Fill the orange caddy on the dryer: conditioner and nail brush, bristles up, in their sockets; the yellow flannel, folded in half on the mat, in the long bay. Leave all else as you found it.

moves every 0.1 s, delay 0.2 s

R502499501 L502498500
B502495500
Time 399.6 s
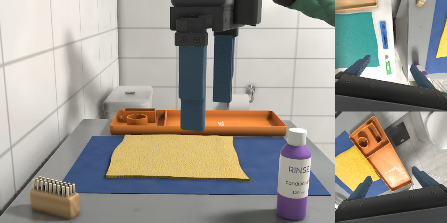C514 R521524515500600500533500595110e605484609 L516527350500600500532500595110e625493289

B507483500
L502498503 B512469500
R501499506 B516460500
B517458500
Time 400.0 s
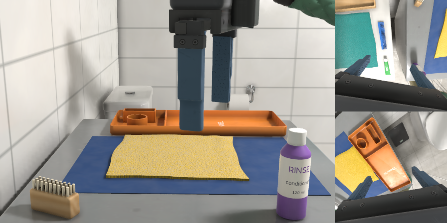C514 R521524524500600501533499595110e605485617 L516527360500600500532500595110e624492296

B514466499
B508480499
hold
hold
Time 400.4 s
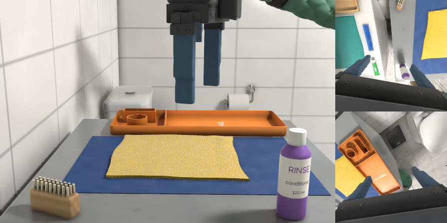C514 R520524539500600499533501594110e603484631 L515526374500600499532501595110e624493311

hold
hold
hold
hold
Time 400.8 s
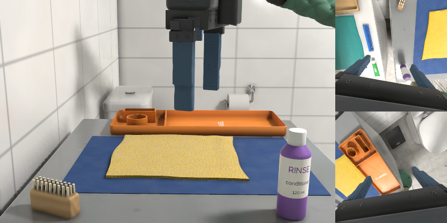C514 R520524536500600501533499595110e604484631 L515527372500600500532500595110e623493311

hold
hold
hold
hold
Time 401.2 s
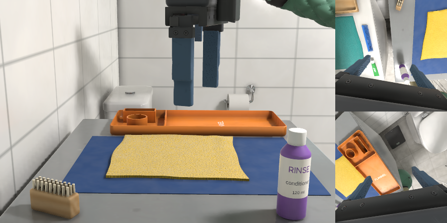C514 R520524537500600500533500595110e604484631 L515527373500600500532500595110e623493311

L509500504500498500496
L518502508500496500487e505498499
L531505512500493500500e521477501
L541507516500490500490e529469502
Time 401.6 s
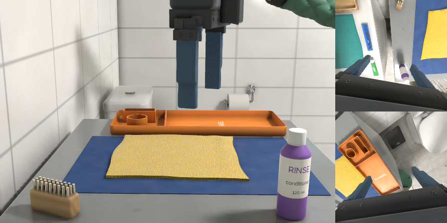C514 R520524537500600500533500594110e604484631 L519528375500600500529500596097e626493311

L547508519500488500500e529476501
L547509520500488500491
L546510520500489500500
L544509518500489500496
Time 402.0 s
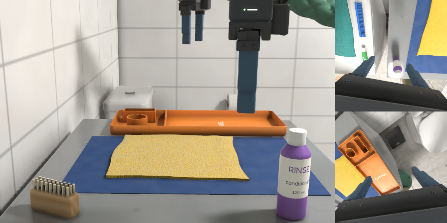C514 R521524537500600500533500594110e604484631 L535532382500600500514500599079e641481311

L535507514500491500500
L524503510500494500500
L512501506
hold
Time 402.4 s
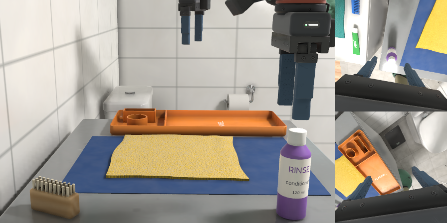C514 R521524537500600500533500594110e604484631 L550536389499600499501501600075e651475312

R501499500
L501498500
hold
hold
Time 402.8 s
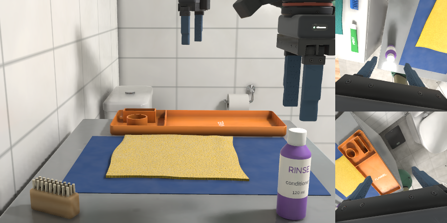C514 R520524537500600500533500595110e603484631 L550536389500600500501500600075e651475312

L502497501
L503496501
hold
hold
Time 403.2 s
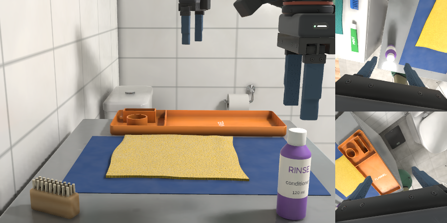C514 R520524537500600500533500595110e604484631 L551536389500600500501500600075e652475312

hold
L501505501500500500497
L501513501500500500492
L501526500
L500535500500500500496
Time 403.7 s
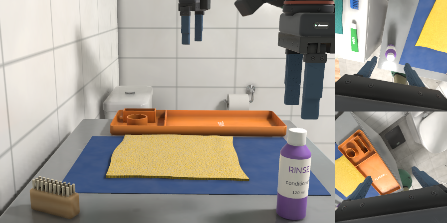C514 R520524537500600500533500595110e604484631 L551537389500600500501500600075e651476312

L500537500
L500533500500500500497
L501523500
L502513500
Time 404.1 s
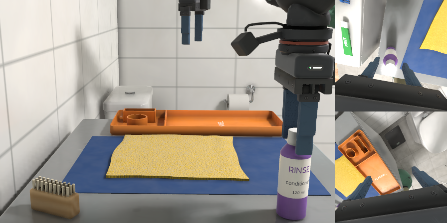C514 R520524537500600500533500595110e604484631 L550552389500600500501500600060e648478311

L502509501
L501507501
L501505500
L501501500500500500497
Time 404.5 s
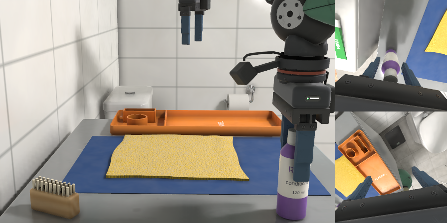C514 R521524537500600500533500594110e604484631 L550559389500600500501500600060e647479311

L502498501500500500497
hold
L501498500500500501460
L501498500500500501460
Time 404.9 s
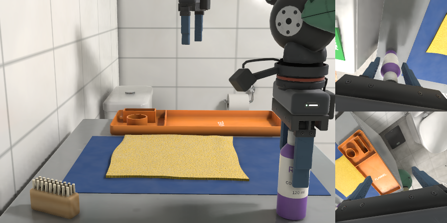C514 R520524537500600500533500595110e604484631 L550560389500600500501500600057e647479311

L501499500500500500460
L501497501
L499491504
L496484509
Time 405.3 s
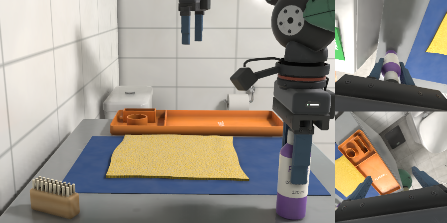C514 R520524537500600500533500594110e604484631 L550560389500600500501500600041e647479311

L488481523
L482482535
L483488533
L488494522
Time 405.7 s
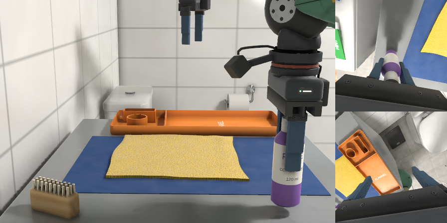C514 R521524537500600500533500594110e604484631 L545553397500600499501501600041e636485311

L493496516
L494495515e470530501
L494496515e469537500
L493497514e473521504
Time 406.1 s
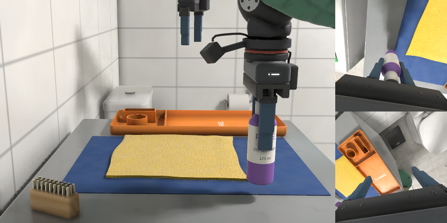C514 R520524537500600500533500595110e604484631 L541552405500600500501500600041e624495311

L492497515e478494510
L492497517e483469515
L492496519e485456520
L491495520e486450524
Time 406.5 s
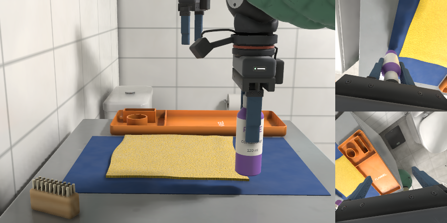C514 R520524537500600500533500595110e604484631 L537551411500600500501500600041e615495314

L490496520e484457525
L488495523e479464526
L483495530e472463532
L480494536
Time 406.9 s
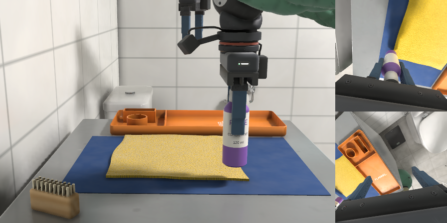C514 R521524537500600500533500594110e604484631 L532551419500600499501501600041e609477323

L477494543
L475493548
L474493549
L473493550
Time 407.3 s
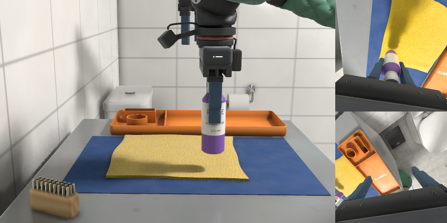C514 R520524537500600500533500595110e604484631 L521549437501600499501501600041e596461340

L472493549
L473493549
L473492549e462497548
L473492549e459510542
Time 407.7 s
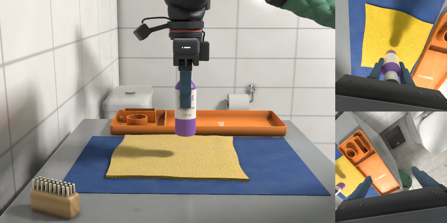C514 R520524537500600500533500595110e604484631 L510547455501600499501501600041e581451362

L473493549e456522537
L473493548e458523537
L473494548e463516544
L475495546e466517544
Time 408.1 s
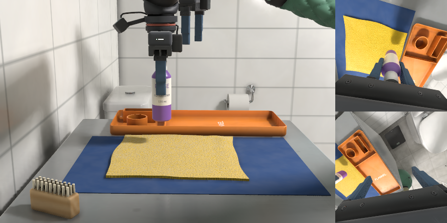C514 R520524537500600500533500594110e604484631 L498545476501600499501501600041e565457377

L480499539e470519538
L485503529
L491507518
L495509510
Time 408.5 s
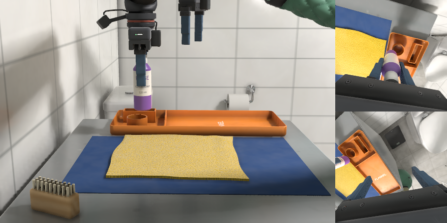C514 R520524537500600500533500595110e604484631 L487545493501600499501501600041e555462390

L499508504
L501504501
L501501501
hold
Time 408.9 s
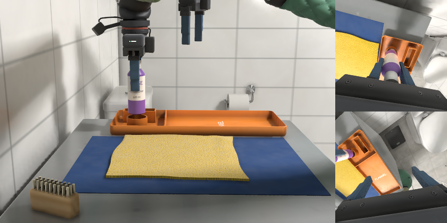C514 R520524537500600500533500595110e604484631 L485549497500600500501500600041e553463393

hold
hold
L502499499
L502501499
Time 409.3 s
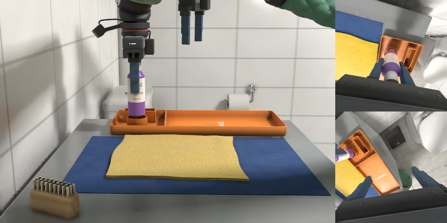C514 R520524537500600500533500594110e604484631 L485550497500600500501500600041e553463393

L502503500
L501506500
L501511500
L501514500
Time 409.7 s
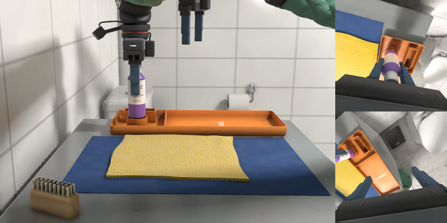C514 R520524537500600500533500595110e604484631 L485552496500600500501500600041e552464393

L502515501
L502512501
hold
L501500500
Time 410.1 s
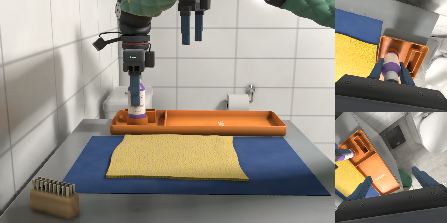C514 R520524537500600500533500595110e604484631 L485559496500600500501500600041e551466394

hold
hold
R507502497500498500495
R515507492500496500484 L501500500500500500521
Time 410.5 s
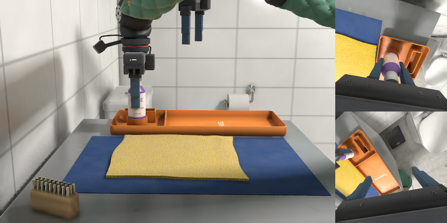C514 R521524537500600500533500595110e604484631 L485559496500600500501500600041e551466394

R527513486500493500500
R536518480500490500487 L501499500
R541520477500488500500e499511505 L501492500
R543521477499488500489e498511503 L501480500
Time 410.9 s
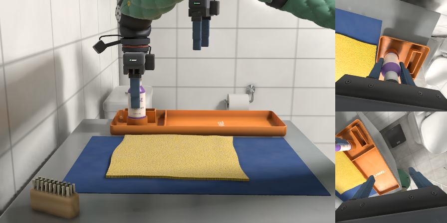C514 R530529532500600501523499597081e604486633 L485559496500600500501500600062e551466394

R542521477499489500500e497512503 L502464500
R540520479500489500495e495512500 L502453499
R531515483500491500500 L499451490500501500500
R521510489499494499500 L496456478500502500500
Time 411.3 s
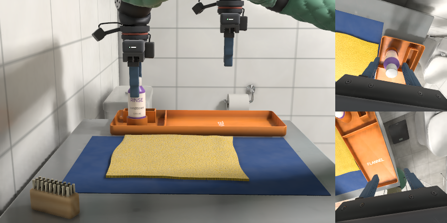C514 R549540521499600500505500600065e604489634 L485544495500600500501500600062e554462392

R510504495 L492474463500504500500
L490491453500506500497e504514472
R501499500500500500500 L490503449499506500500e502520469
L490506448499506500500
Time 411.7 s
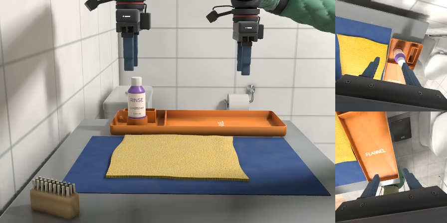C514 R553542519500600500501500600065e603491634 L482535482500600501507499600062e559461381

L490507450499506500500
L490508449500506500500
L490508448500506501500
L490508449499506500496
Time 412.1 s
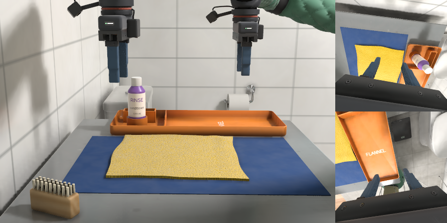C514 R553542519500600500501500600065e604490634 L477539457500600501517499599059e564468366

L490507449499506500500e505520478
L490508449500506500500e505522478
L490508448500506500500e506521479
L490507449499506500500e505519482
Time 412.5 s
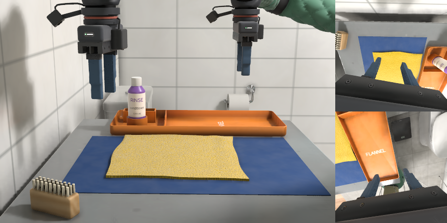C514 R553542519500600500501500600065e604491634 L473543437500600501524499597055e569476354

R501498501 L490507450499506501500
L489508449500506501497
L489507449500506500500
L490508448499506500495
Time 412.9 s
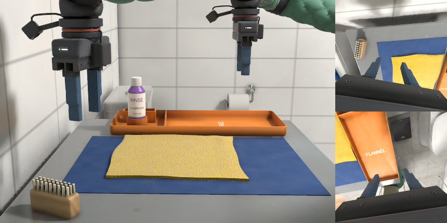C514 R553542519500600500501500600065e604491635 L468547416500600501533500594055e574484344

L491511451499506500500
L491514454499506500500
L494515468
L498514483500501501500e495512499
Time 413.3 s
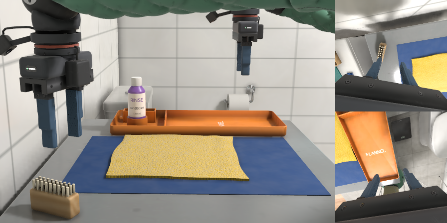C514 R553542519500600500501500600065e604491635 L464552394500600500541500591050e578490337

L500507495
hold
L502498501
hold
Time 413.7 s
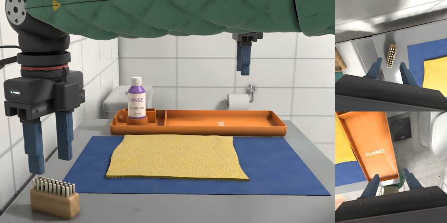C514 R553542519500600500501500600065e604491635 L463556390500600500542500591050e579493336

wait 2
R502498501
hold
R502498501
hold
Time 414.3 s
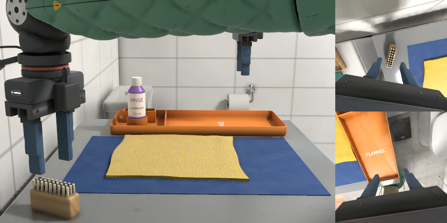C514 R553542519500600500501500600065e604491635 L463556390500600500542500591050e579493335

hold
L501505501500500500494
L501512501500500500490
L501516500
L501514500
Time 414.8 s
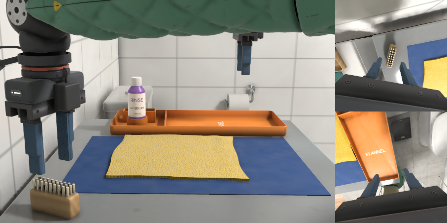C514 R553542519500600500501500600065e604491635 L463559390500600500542500591040e578494336

L502511501
L502507501
R502498501 L501503500
L501500500500500500497
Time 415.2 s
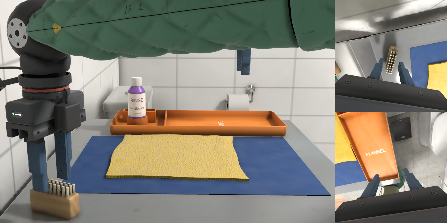C514 R553542519500600500501500600065e604491635 L463565390500600500542500591040e578495335

L502498501500500500497
L502498501500500500463
hold
hold
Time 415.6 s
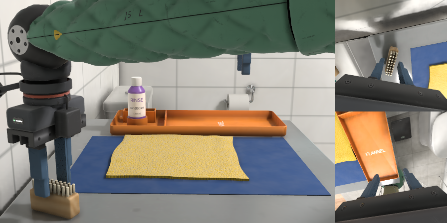C514 R553542519500600500501500600065e604491635 L463566390500600500542500591027e578496335

hold
L501496500
L501489500
L501479501
L502463501
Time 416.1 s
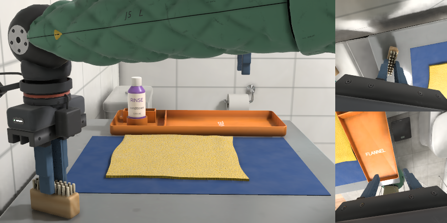C514 R553542519500600500501500600065e604491635 L463565390500600500542500591017e578495335

L502449502
L503444507e495484511
L504445515e493483514
L507458528499498500500
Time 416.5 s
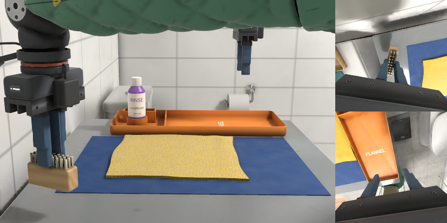C514 R553541519500600500501500600065e604490635 L463546391500600501542500591017e579490337

L509469542499495500500
L511482550500494500500
L512489554500494500500
L512493554500495500500
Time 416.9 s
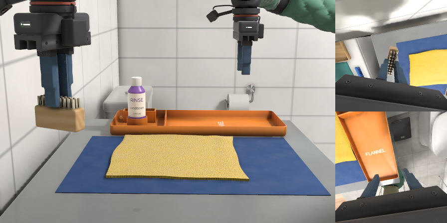C514 R553542519500600500501500600065e604491635 L465534404500600500538501592017e577481343

L513493556501495500500e482487528
L513493555501495500500e481489528
L512494554500495500500e481488530
L512494555500494500500
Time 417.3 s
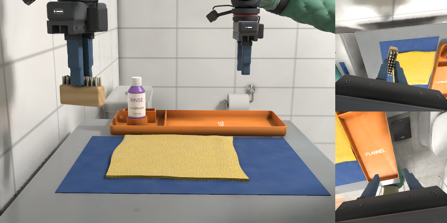C514 R553542519500600500501500600065e604491635 L470531427500600500531500595017e572475352

L512494555501494500500
L512493554501495500500
L512493556500495500500
L512493555500495500500
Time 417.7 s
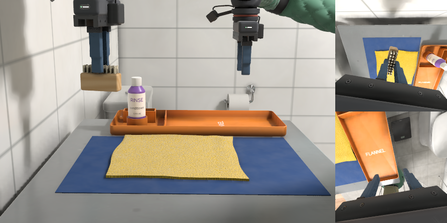C514 R553542519500600500501500600065e604490635 L474529453500600500522500598017e566467365

L512493555500495500500e483491540
L512493554501495500500
L512494554501495500500
L512494554500494500500
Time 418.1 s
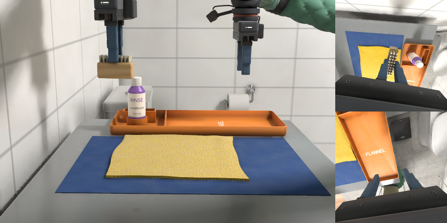C514 R553542519500600500501500600065e604490634 L478527476500600500514500599017e561461380

L513494555500494501500
L513495554500495501500e483502543
L512500554501495500500e474520537
L509516545501495500500e467538528
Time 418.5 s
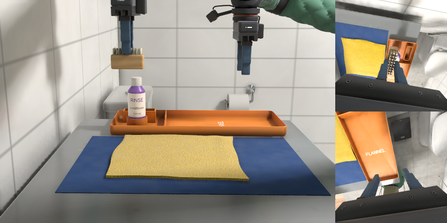C514 R553542519500600500501500600065e604490634 L483525500500600499506501600017e556456396

L507532534500497500500e467547520
L505544519500498500500e474542513
L504547508e482531508
L503539501
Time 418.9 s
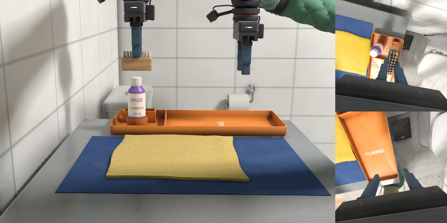C514 R553542519500600500501500600065e603490634 L485535514500600499501501600017e545471403

L502530500
L501521500
L501516500
L501510500
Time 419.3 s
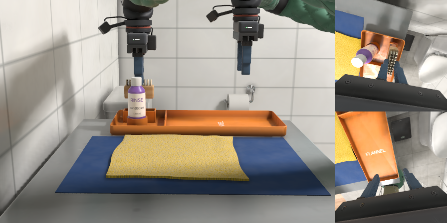C514 R553541519500600500501500600065e604490634 L485551515500600500501500600017e543476403

L501504501
L502500501
hold
hold
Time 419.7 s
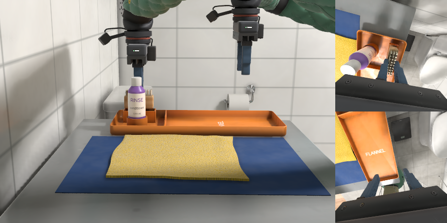C514 R553542519500600500501500600065e604490634 L485556515500600500501500600017e542477403

L501498500
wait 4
L501499500
hold
hold
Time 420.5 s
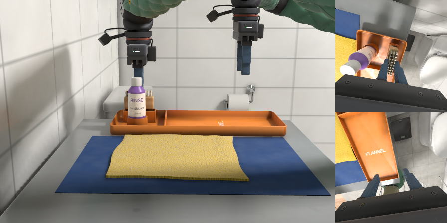C514 R553542519500600500501500600065e604490634 L485556515500600500501500600017e542477403

hold
L502498501
L503498502
L502500502
L502501501
L501503500
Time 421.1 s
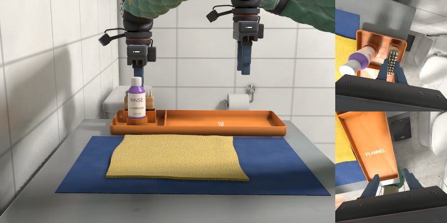C514 R553542519500600500501500600065e604490634 L485556515500600500501500600017e542477404

L501504500
hold
hold
hold
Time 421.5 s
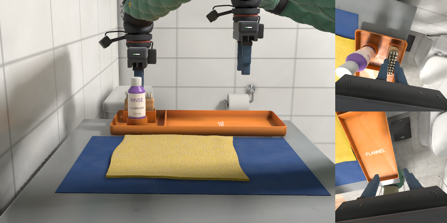C514 R553542519500600500501500600065e604490634 L485558515500600500501500600017e542478404

L502506501
L501513500e492516506
L501515500e492516506
L501512500
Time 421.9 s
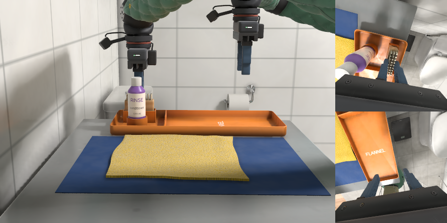C514 R553541519500600500501500600065e604490634 L486560515500600500501500600017e541480404

L502506501
hold
hold
hold
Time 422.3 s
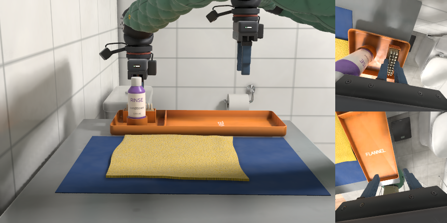C514 R553542519500600500501500600065e604490634 L485565515500600500501500600017e540481404

L501499500500500500518
hold
hold
hold
L501497501
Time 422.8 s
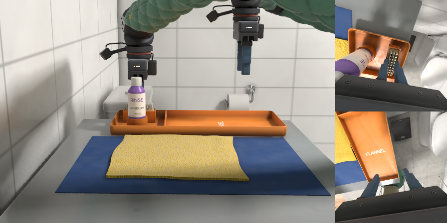C514 R553542519500600500501500600065e604490634 L485565515500600500501500600035e540481403

L501490501
L501480501
L502466500
R501499499 L502453500
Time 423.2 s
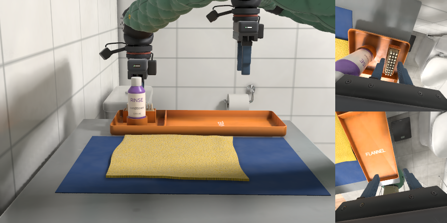C514 R553542519500600500501500600065e604490634 L485562515500600500501500600035e541480403

R499501493 L502448497e505488502
R496504484 L501448492500500500505e505490498
R491508470500501500500 L499459477500501500500e507494487
R488511458 L499469463500501500511e509497476
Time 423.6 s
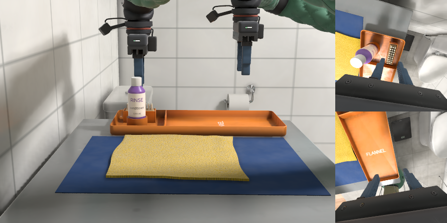C514 R552543516500600500501500600065e601490631 L486542513500600500501500600035e545472401

R486514451 L499485451500501500500e509505467
R486513451500501501500 L499497448500501500505e508510465
R485514452 L499503448499502500500e508514464
R485513454500501501500 L499502450499501500506e508514466
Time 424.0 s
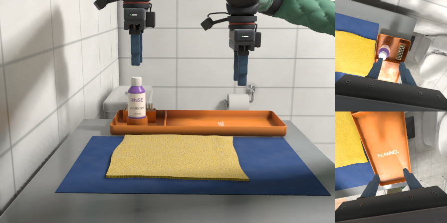C514 R546549496501600500502500600065e589492614 L485535494500600501502499600051e551472385

R486514453500501500500 L500503449499501500500e510515465
R486513452 L500504449500501500506e512513466
R486514451499501501500 L499507448500501500500e516505470
R485513452 L499511451500501500500e515505474
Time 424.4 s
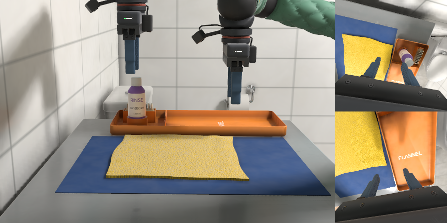C514 R540555476501600501504499600065e579494595 L484537472500600500504500600063e558477368

R486513453499501501500 L500523459499501500500
R487512456 L500535469499501500500
R489510466500501500500 L500544483e497514494
R493506479 L500544494500500500503e494506504
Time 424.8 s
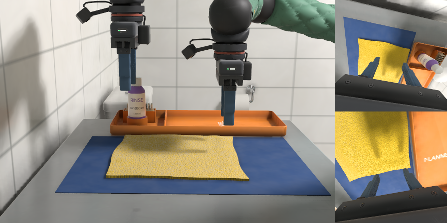C514 R534561456500600500505500600065e573498576 L484547454500600500506500600063e564481357

R498501491 L502534500e492504508
L503522502e492507506
L502509501
hold
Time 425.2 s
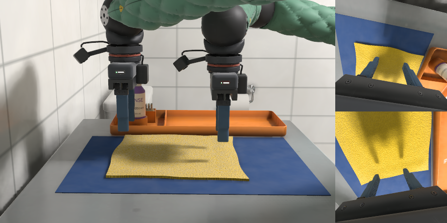C514 R532563450501600500506500600065e571499569 L484562453500600500506500600066e563482357

hold
hold
L501498501
hold
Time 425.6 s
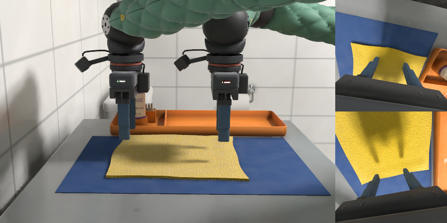C514 R532563449500600500506500600065e571499569 L484563452500600500506500600066e563483356

hold
hold
R501505500 L501505499
R502512500500499501500 L501512498500499500500
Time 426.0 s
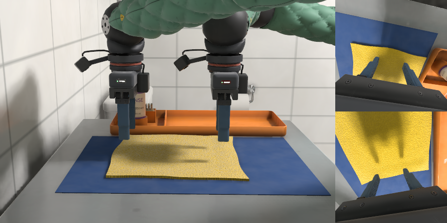C514 R532563450500600500506500600065e571499569 L484563453500600500506500600066e563483357

R502518500500498500500 L501518497500498500500e494502507
R502518500 L500518498500498500500e495495510
R502516501500499500500 L501515499e494498510
R502512501 L502511500
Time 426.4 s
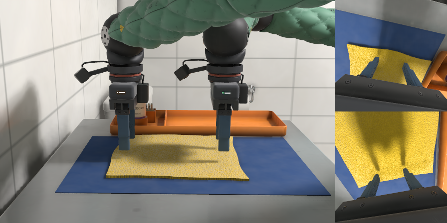C514 R532570449500600500504500600065e571503569 L483571452500600500504500600066e563482358

R501505501 L502506500
L501501500500500500497
R501500500500500500490 L501501500500500500490
R501500500500500500490 L501501500500500500490
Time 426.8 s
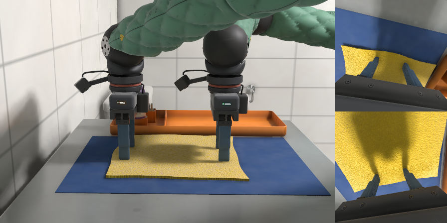C514 R532573450500600500503500600065e570504569 L484573452500600500504500600066e562482358

R501500500499500500490 L501501500500500500490
R501500500499500500490 L501501500500500500490
R501500501500500500490 L502501501500500500490
R501500500500500500490 L502501500500500500490
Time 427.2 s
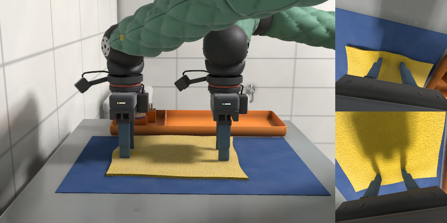C514 R532573449500600500503500600051e570505569 L483573451500600500504500600048e562482358

R501500500500500500490 L501501500500500500490
R501500500500500500490 L501501501500500500490
R501500501500500500490 L501501501500500500490
R501500501500500501490 L501501500500500500490
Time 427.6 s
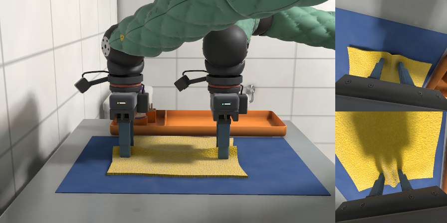C514 R532573449500600500504500600028e570505569 L484573451500600500504500600030e562482358

R501500501500500501490 L501501500500500500490
R501500500500500500490 L502501500500500500490
R501500500500500500491 L502501501500500500490
R501500500500500500493 L501501500500500500490
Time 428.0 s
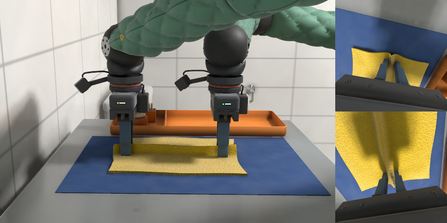C514 R532573449500600500504500600013e570505569 L484573451500600500504500600019e562482358

R501500501500500500495 L501501500500500500494
L501501500500500500495
hold
hold
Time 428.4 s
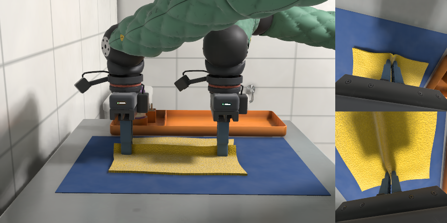C514 R532573449500600500503500600005e570505569 L484573451500600500504500600005e562482358

R501500500500500500490
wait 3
R501493497 L501494497
R501484492e499496489 L501485492
R501471486e500488483 L500472486
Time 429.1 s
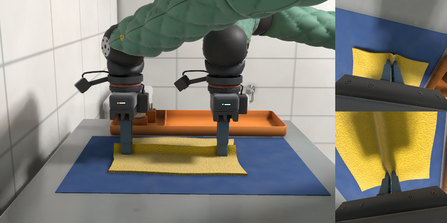C514 R532573449500600500503500600005e570504569 L484573451500600500504500600005e563482358

R502462481 L501461482
R503456479 L501455480
R502456480 L500456479
R501457480 L498456480e508498492
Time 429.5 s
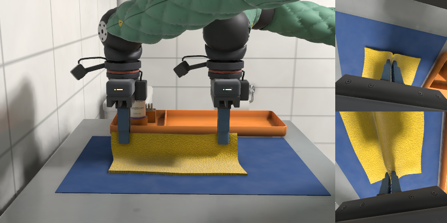C514 R532561443500600500503500600005e571497562 L483562445500600500504500600005e569479352

R500462484 L499462485
R502483501 L500483502
R503506521 L501505520
R503521532 L502520532
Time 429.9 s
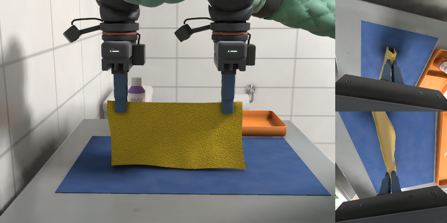C514 R532545436500600500504500600005e573490556 L483545438500600501504499600005e572477350

R503523532 L502524533
R504523530 L502525530
R504523528 L503523528
R504524528e501514523 L503523529e478507524
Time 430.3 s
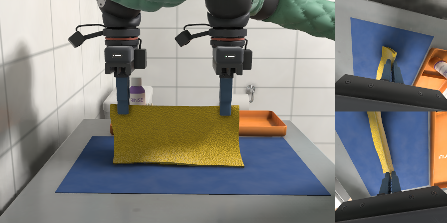C514 R532555449500600500503500600005e572495569 L483555451500600500504500600005e566475358

R504524530 L503524531
R503523531 L502524531
R503522529 L502522530
R503518524 L502518524
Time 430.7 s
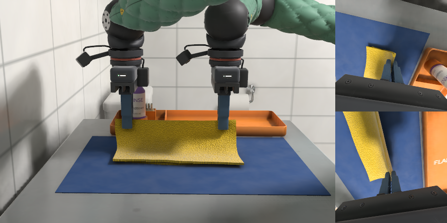C514 R533565461500600500503500600005e573500581 L484566463500600500504500600005e559476367

R503514517500500500536 L502513517500500500535
R503506508 L502506509
R502501503
L501499501
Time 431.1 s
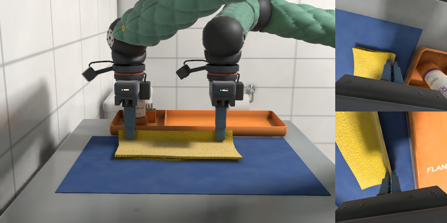C514 R533572469500600500503500600028e574503587 L484572470500600499504501600011e555476373

hold
hold
R501497500499500500514 L501497500499500501514
R501488499492500500500 L501488499493500501500
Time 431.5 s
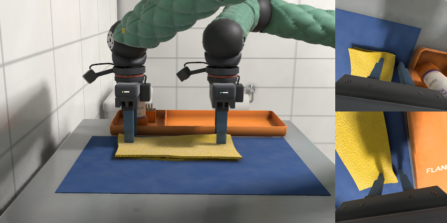C514 R533572469500600500503500600041e574503587 L484572471500600500504500600040e555476373

R501480497486500501500 L502479497487500501500
R501483500489500501500 L502482500489500501500
hold
hold
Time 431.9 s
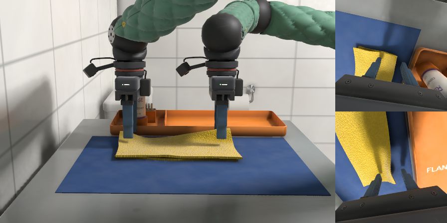C514 R533567468499599487503513599055e576506594 L484567470499599488504512599054e555470379

hold
L501498500
hold
hold
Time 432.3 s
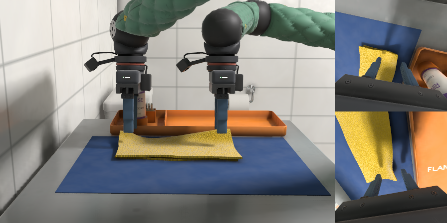C514 R533566467500599486503514599055e576506594 L484567469499599486503514599054e555470380

hold
hold
hold
R501504497 L501505501
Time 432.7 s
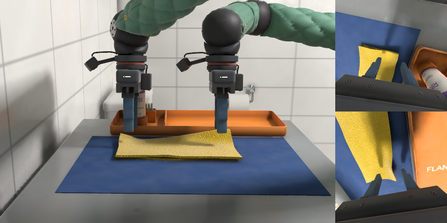C514 R533566468500599486503514599055e576506594 L484566470499599486504514599054e555470380

R501510494 L501511502e490512507
R501514495 L501513502e490513507
R501512497 L501511501e491511507
R502507499 L502506501
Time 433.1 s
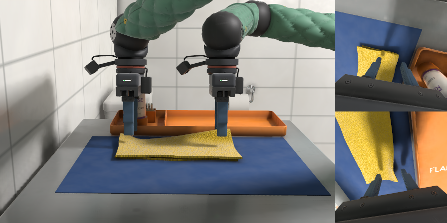C514 R533570466500599486503514599055e575508592 L483571470499599486504514599054e553472380

L502501500
L502498500
R501498501500500500460 L502498500500500500460
R501499501500500500460 L501498501500500500460
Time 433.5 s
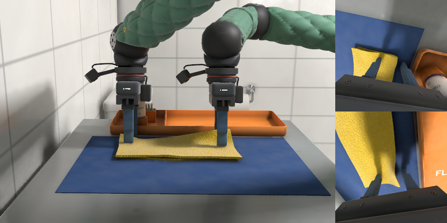C514 R533572465500599486503514599055e575509592 L484573470499599486503514599054e553473380

R501499500500500500460 L501499501500500500460
R501499500500500500460 L501498501500500500461
R501498501500500500490
R501498501500500500494 L501499500
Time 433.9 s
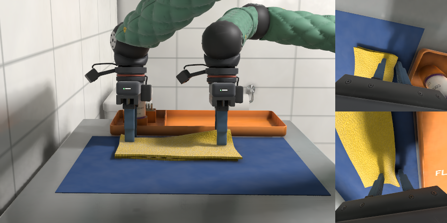C514 R533572465500599486503514599011e575510592 L484573470499599486504514599009e553473380

R501499501500500500494
R501499500500500500490
R501499500500500501495
hold
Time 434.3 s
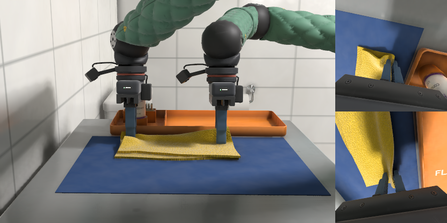C514 R533572466500599486503514599008e575510592 L484572470500599486504514599005e553473381

hold
hold
hold
hold
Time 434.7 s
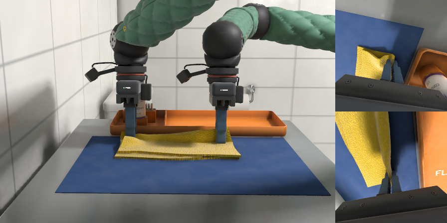C514 R533572466499599486503514599005e575509592 L484572470500599486504514599005e553473381

R504490500501500500500 L504491499501500500500
R508479500502500500500 L507481499502500500500
R513463500504500500500e502477492 L512465499504500501500
R517451500506500499500e504468490 L517451500506500500500
R520446501507500499500e505466489 L520445501507500500500
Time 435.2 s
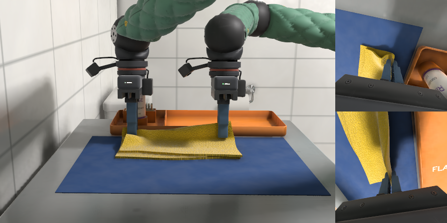C514 R535565465499599489503511599005e575503591 L486565470500599489503511599005e556471376

R523446503507500499500 L523445502507500499500
R531455509505500500500 L531455505505499499500
R539466515504499500500 L539466510503499500500
R544483523 L543482516501499500500e506495497
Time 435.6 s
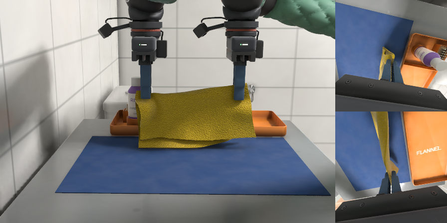C514 R547542468499600498503502600005e579488590 L498543471500600499503501600005e565465368

R543497528501498499500 L541496521501499499500e499497504
R530511532 L530511526e490499515
R517519534 L518518531e484499525
R508524533 L508524533500499500500e479503531
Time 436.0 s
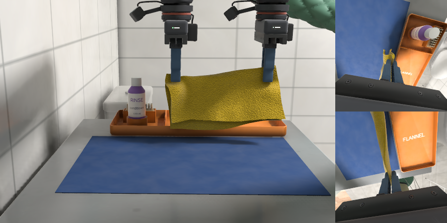C514 R561541478499600500501500600005e585485602 L511541479500600500501500600005e567462368

R504524533 L504525533
R503524532 L503525533
R503525532e510520528 L503525533
R503525532e511518526 L503524532
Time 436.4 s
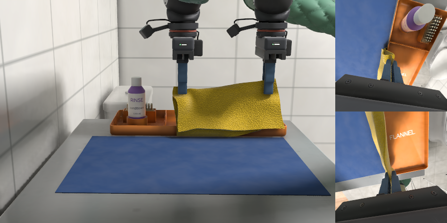C514 R562554494500600500501500600005e589492615 L513554494500600499501501600005e559461381

R502525532e512519527 L502525532
R502525533e513521528 L502525533
R502524531e513520526 L502524531
R502521527 L502520527e482515530
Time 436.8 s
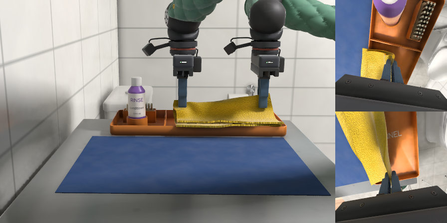C514 R563563505500600500501500600005e595499627 L513564506500600499501501600005e552463395

R502514519 L502514520e484520519
R502507510 L502507510e488518509
Le493511505
hold
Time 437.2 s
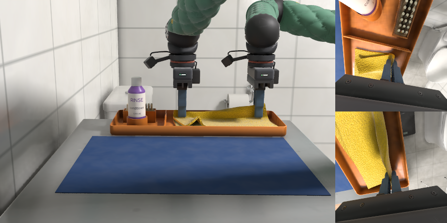C514 R563570514500600500501500600005e599503633 L513571515500600499501501600005e547467402

hold
R501498501500500500519 L501499501500500500519
hold
R501499501
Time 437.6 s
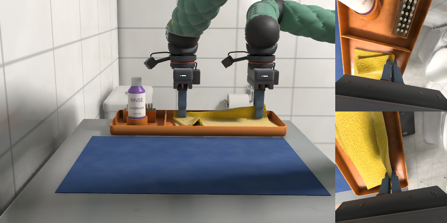C514 R563570514500600500501500600005e599503634 L513571515500600499501501600011e547468402

hold
R501497500 L501497500
R501490500 L501489501
R502480500 L502480501
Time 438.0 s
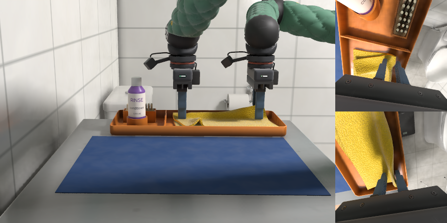C514 R563570514500600500501500600024e599503634 L513571515500600500501500600024e547468402

R504466501 L504466501
R506454501500500500526e507479501 L506455500500500500526
R511447500e509475501 L511447500
R516449499500500500540e510477502 L516448499500500500540
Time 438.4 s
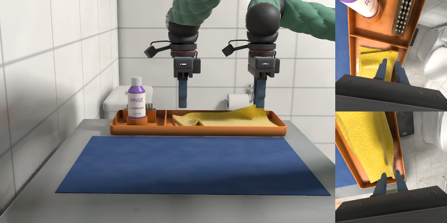C514 R564557514500600500501500600024e601496634 L514558515500600500501500600024e551462400

R524453500500500500540e512479503 L523452500500500500540
R529460500500500500540e512481504 L529460500500500500528
R527473500 L528473500
R521485500 L521484500
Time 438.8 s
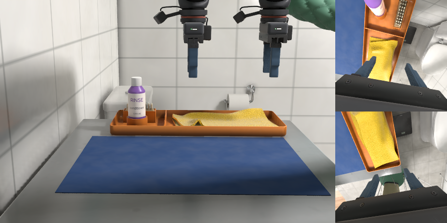C514 R574537514500600500501500600090e606485635 L524537515500600500501500600090e558454396

R511494500 L511494500
R504498500 L504498501
hold
hold
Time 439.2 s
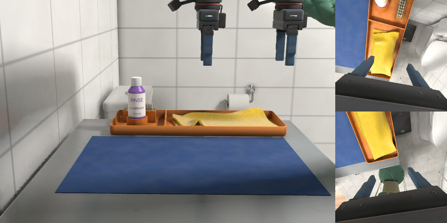C514 R578535514500600500501500600090e608483635 L528535515500600500501500600090e560451395

hold
hold
R502498501
L501498501
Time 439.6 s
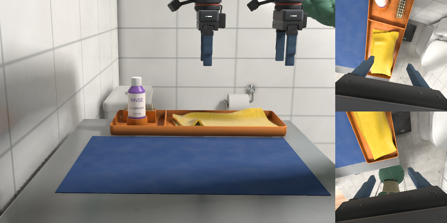C514 R578535514500600500501500600090e608483635 L528535515500600500501500600090e560451395

hold
L502498501
hold
hold
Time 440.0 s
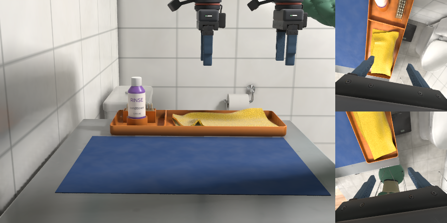C514 R578534514500600500501500600090e608483635 L528535515500600500501500600090e560451395

hold
hold
hold
hold
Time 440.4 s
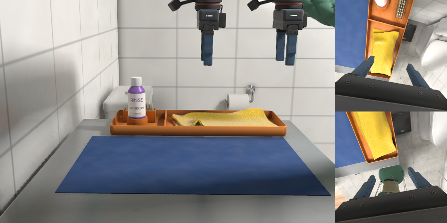C514 R578534514500600500501500600090e608483635 L528535515500600500501500600090e560451395

done
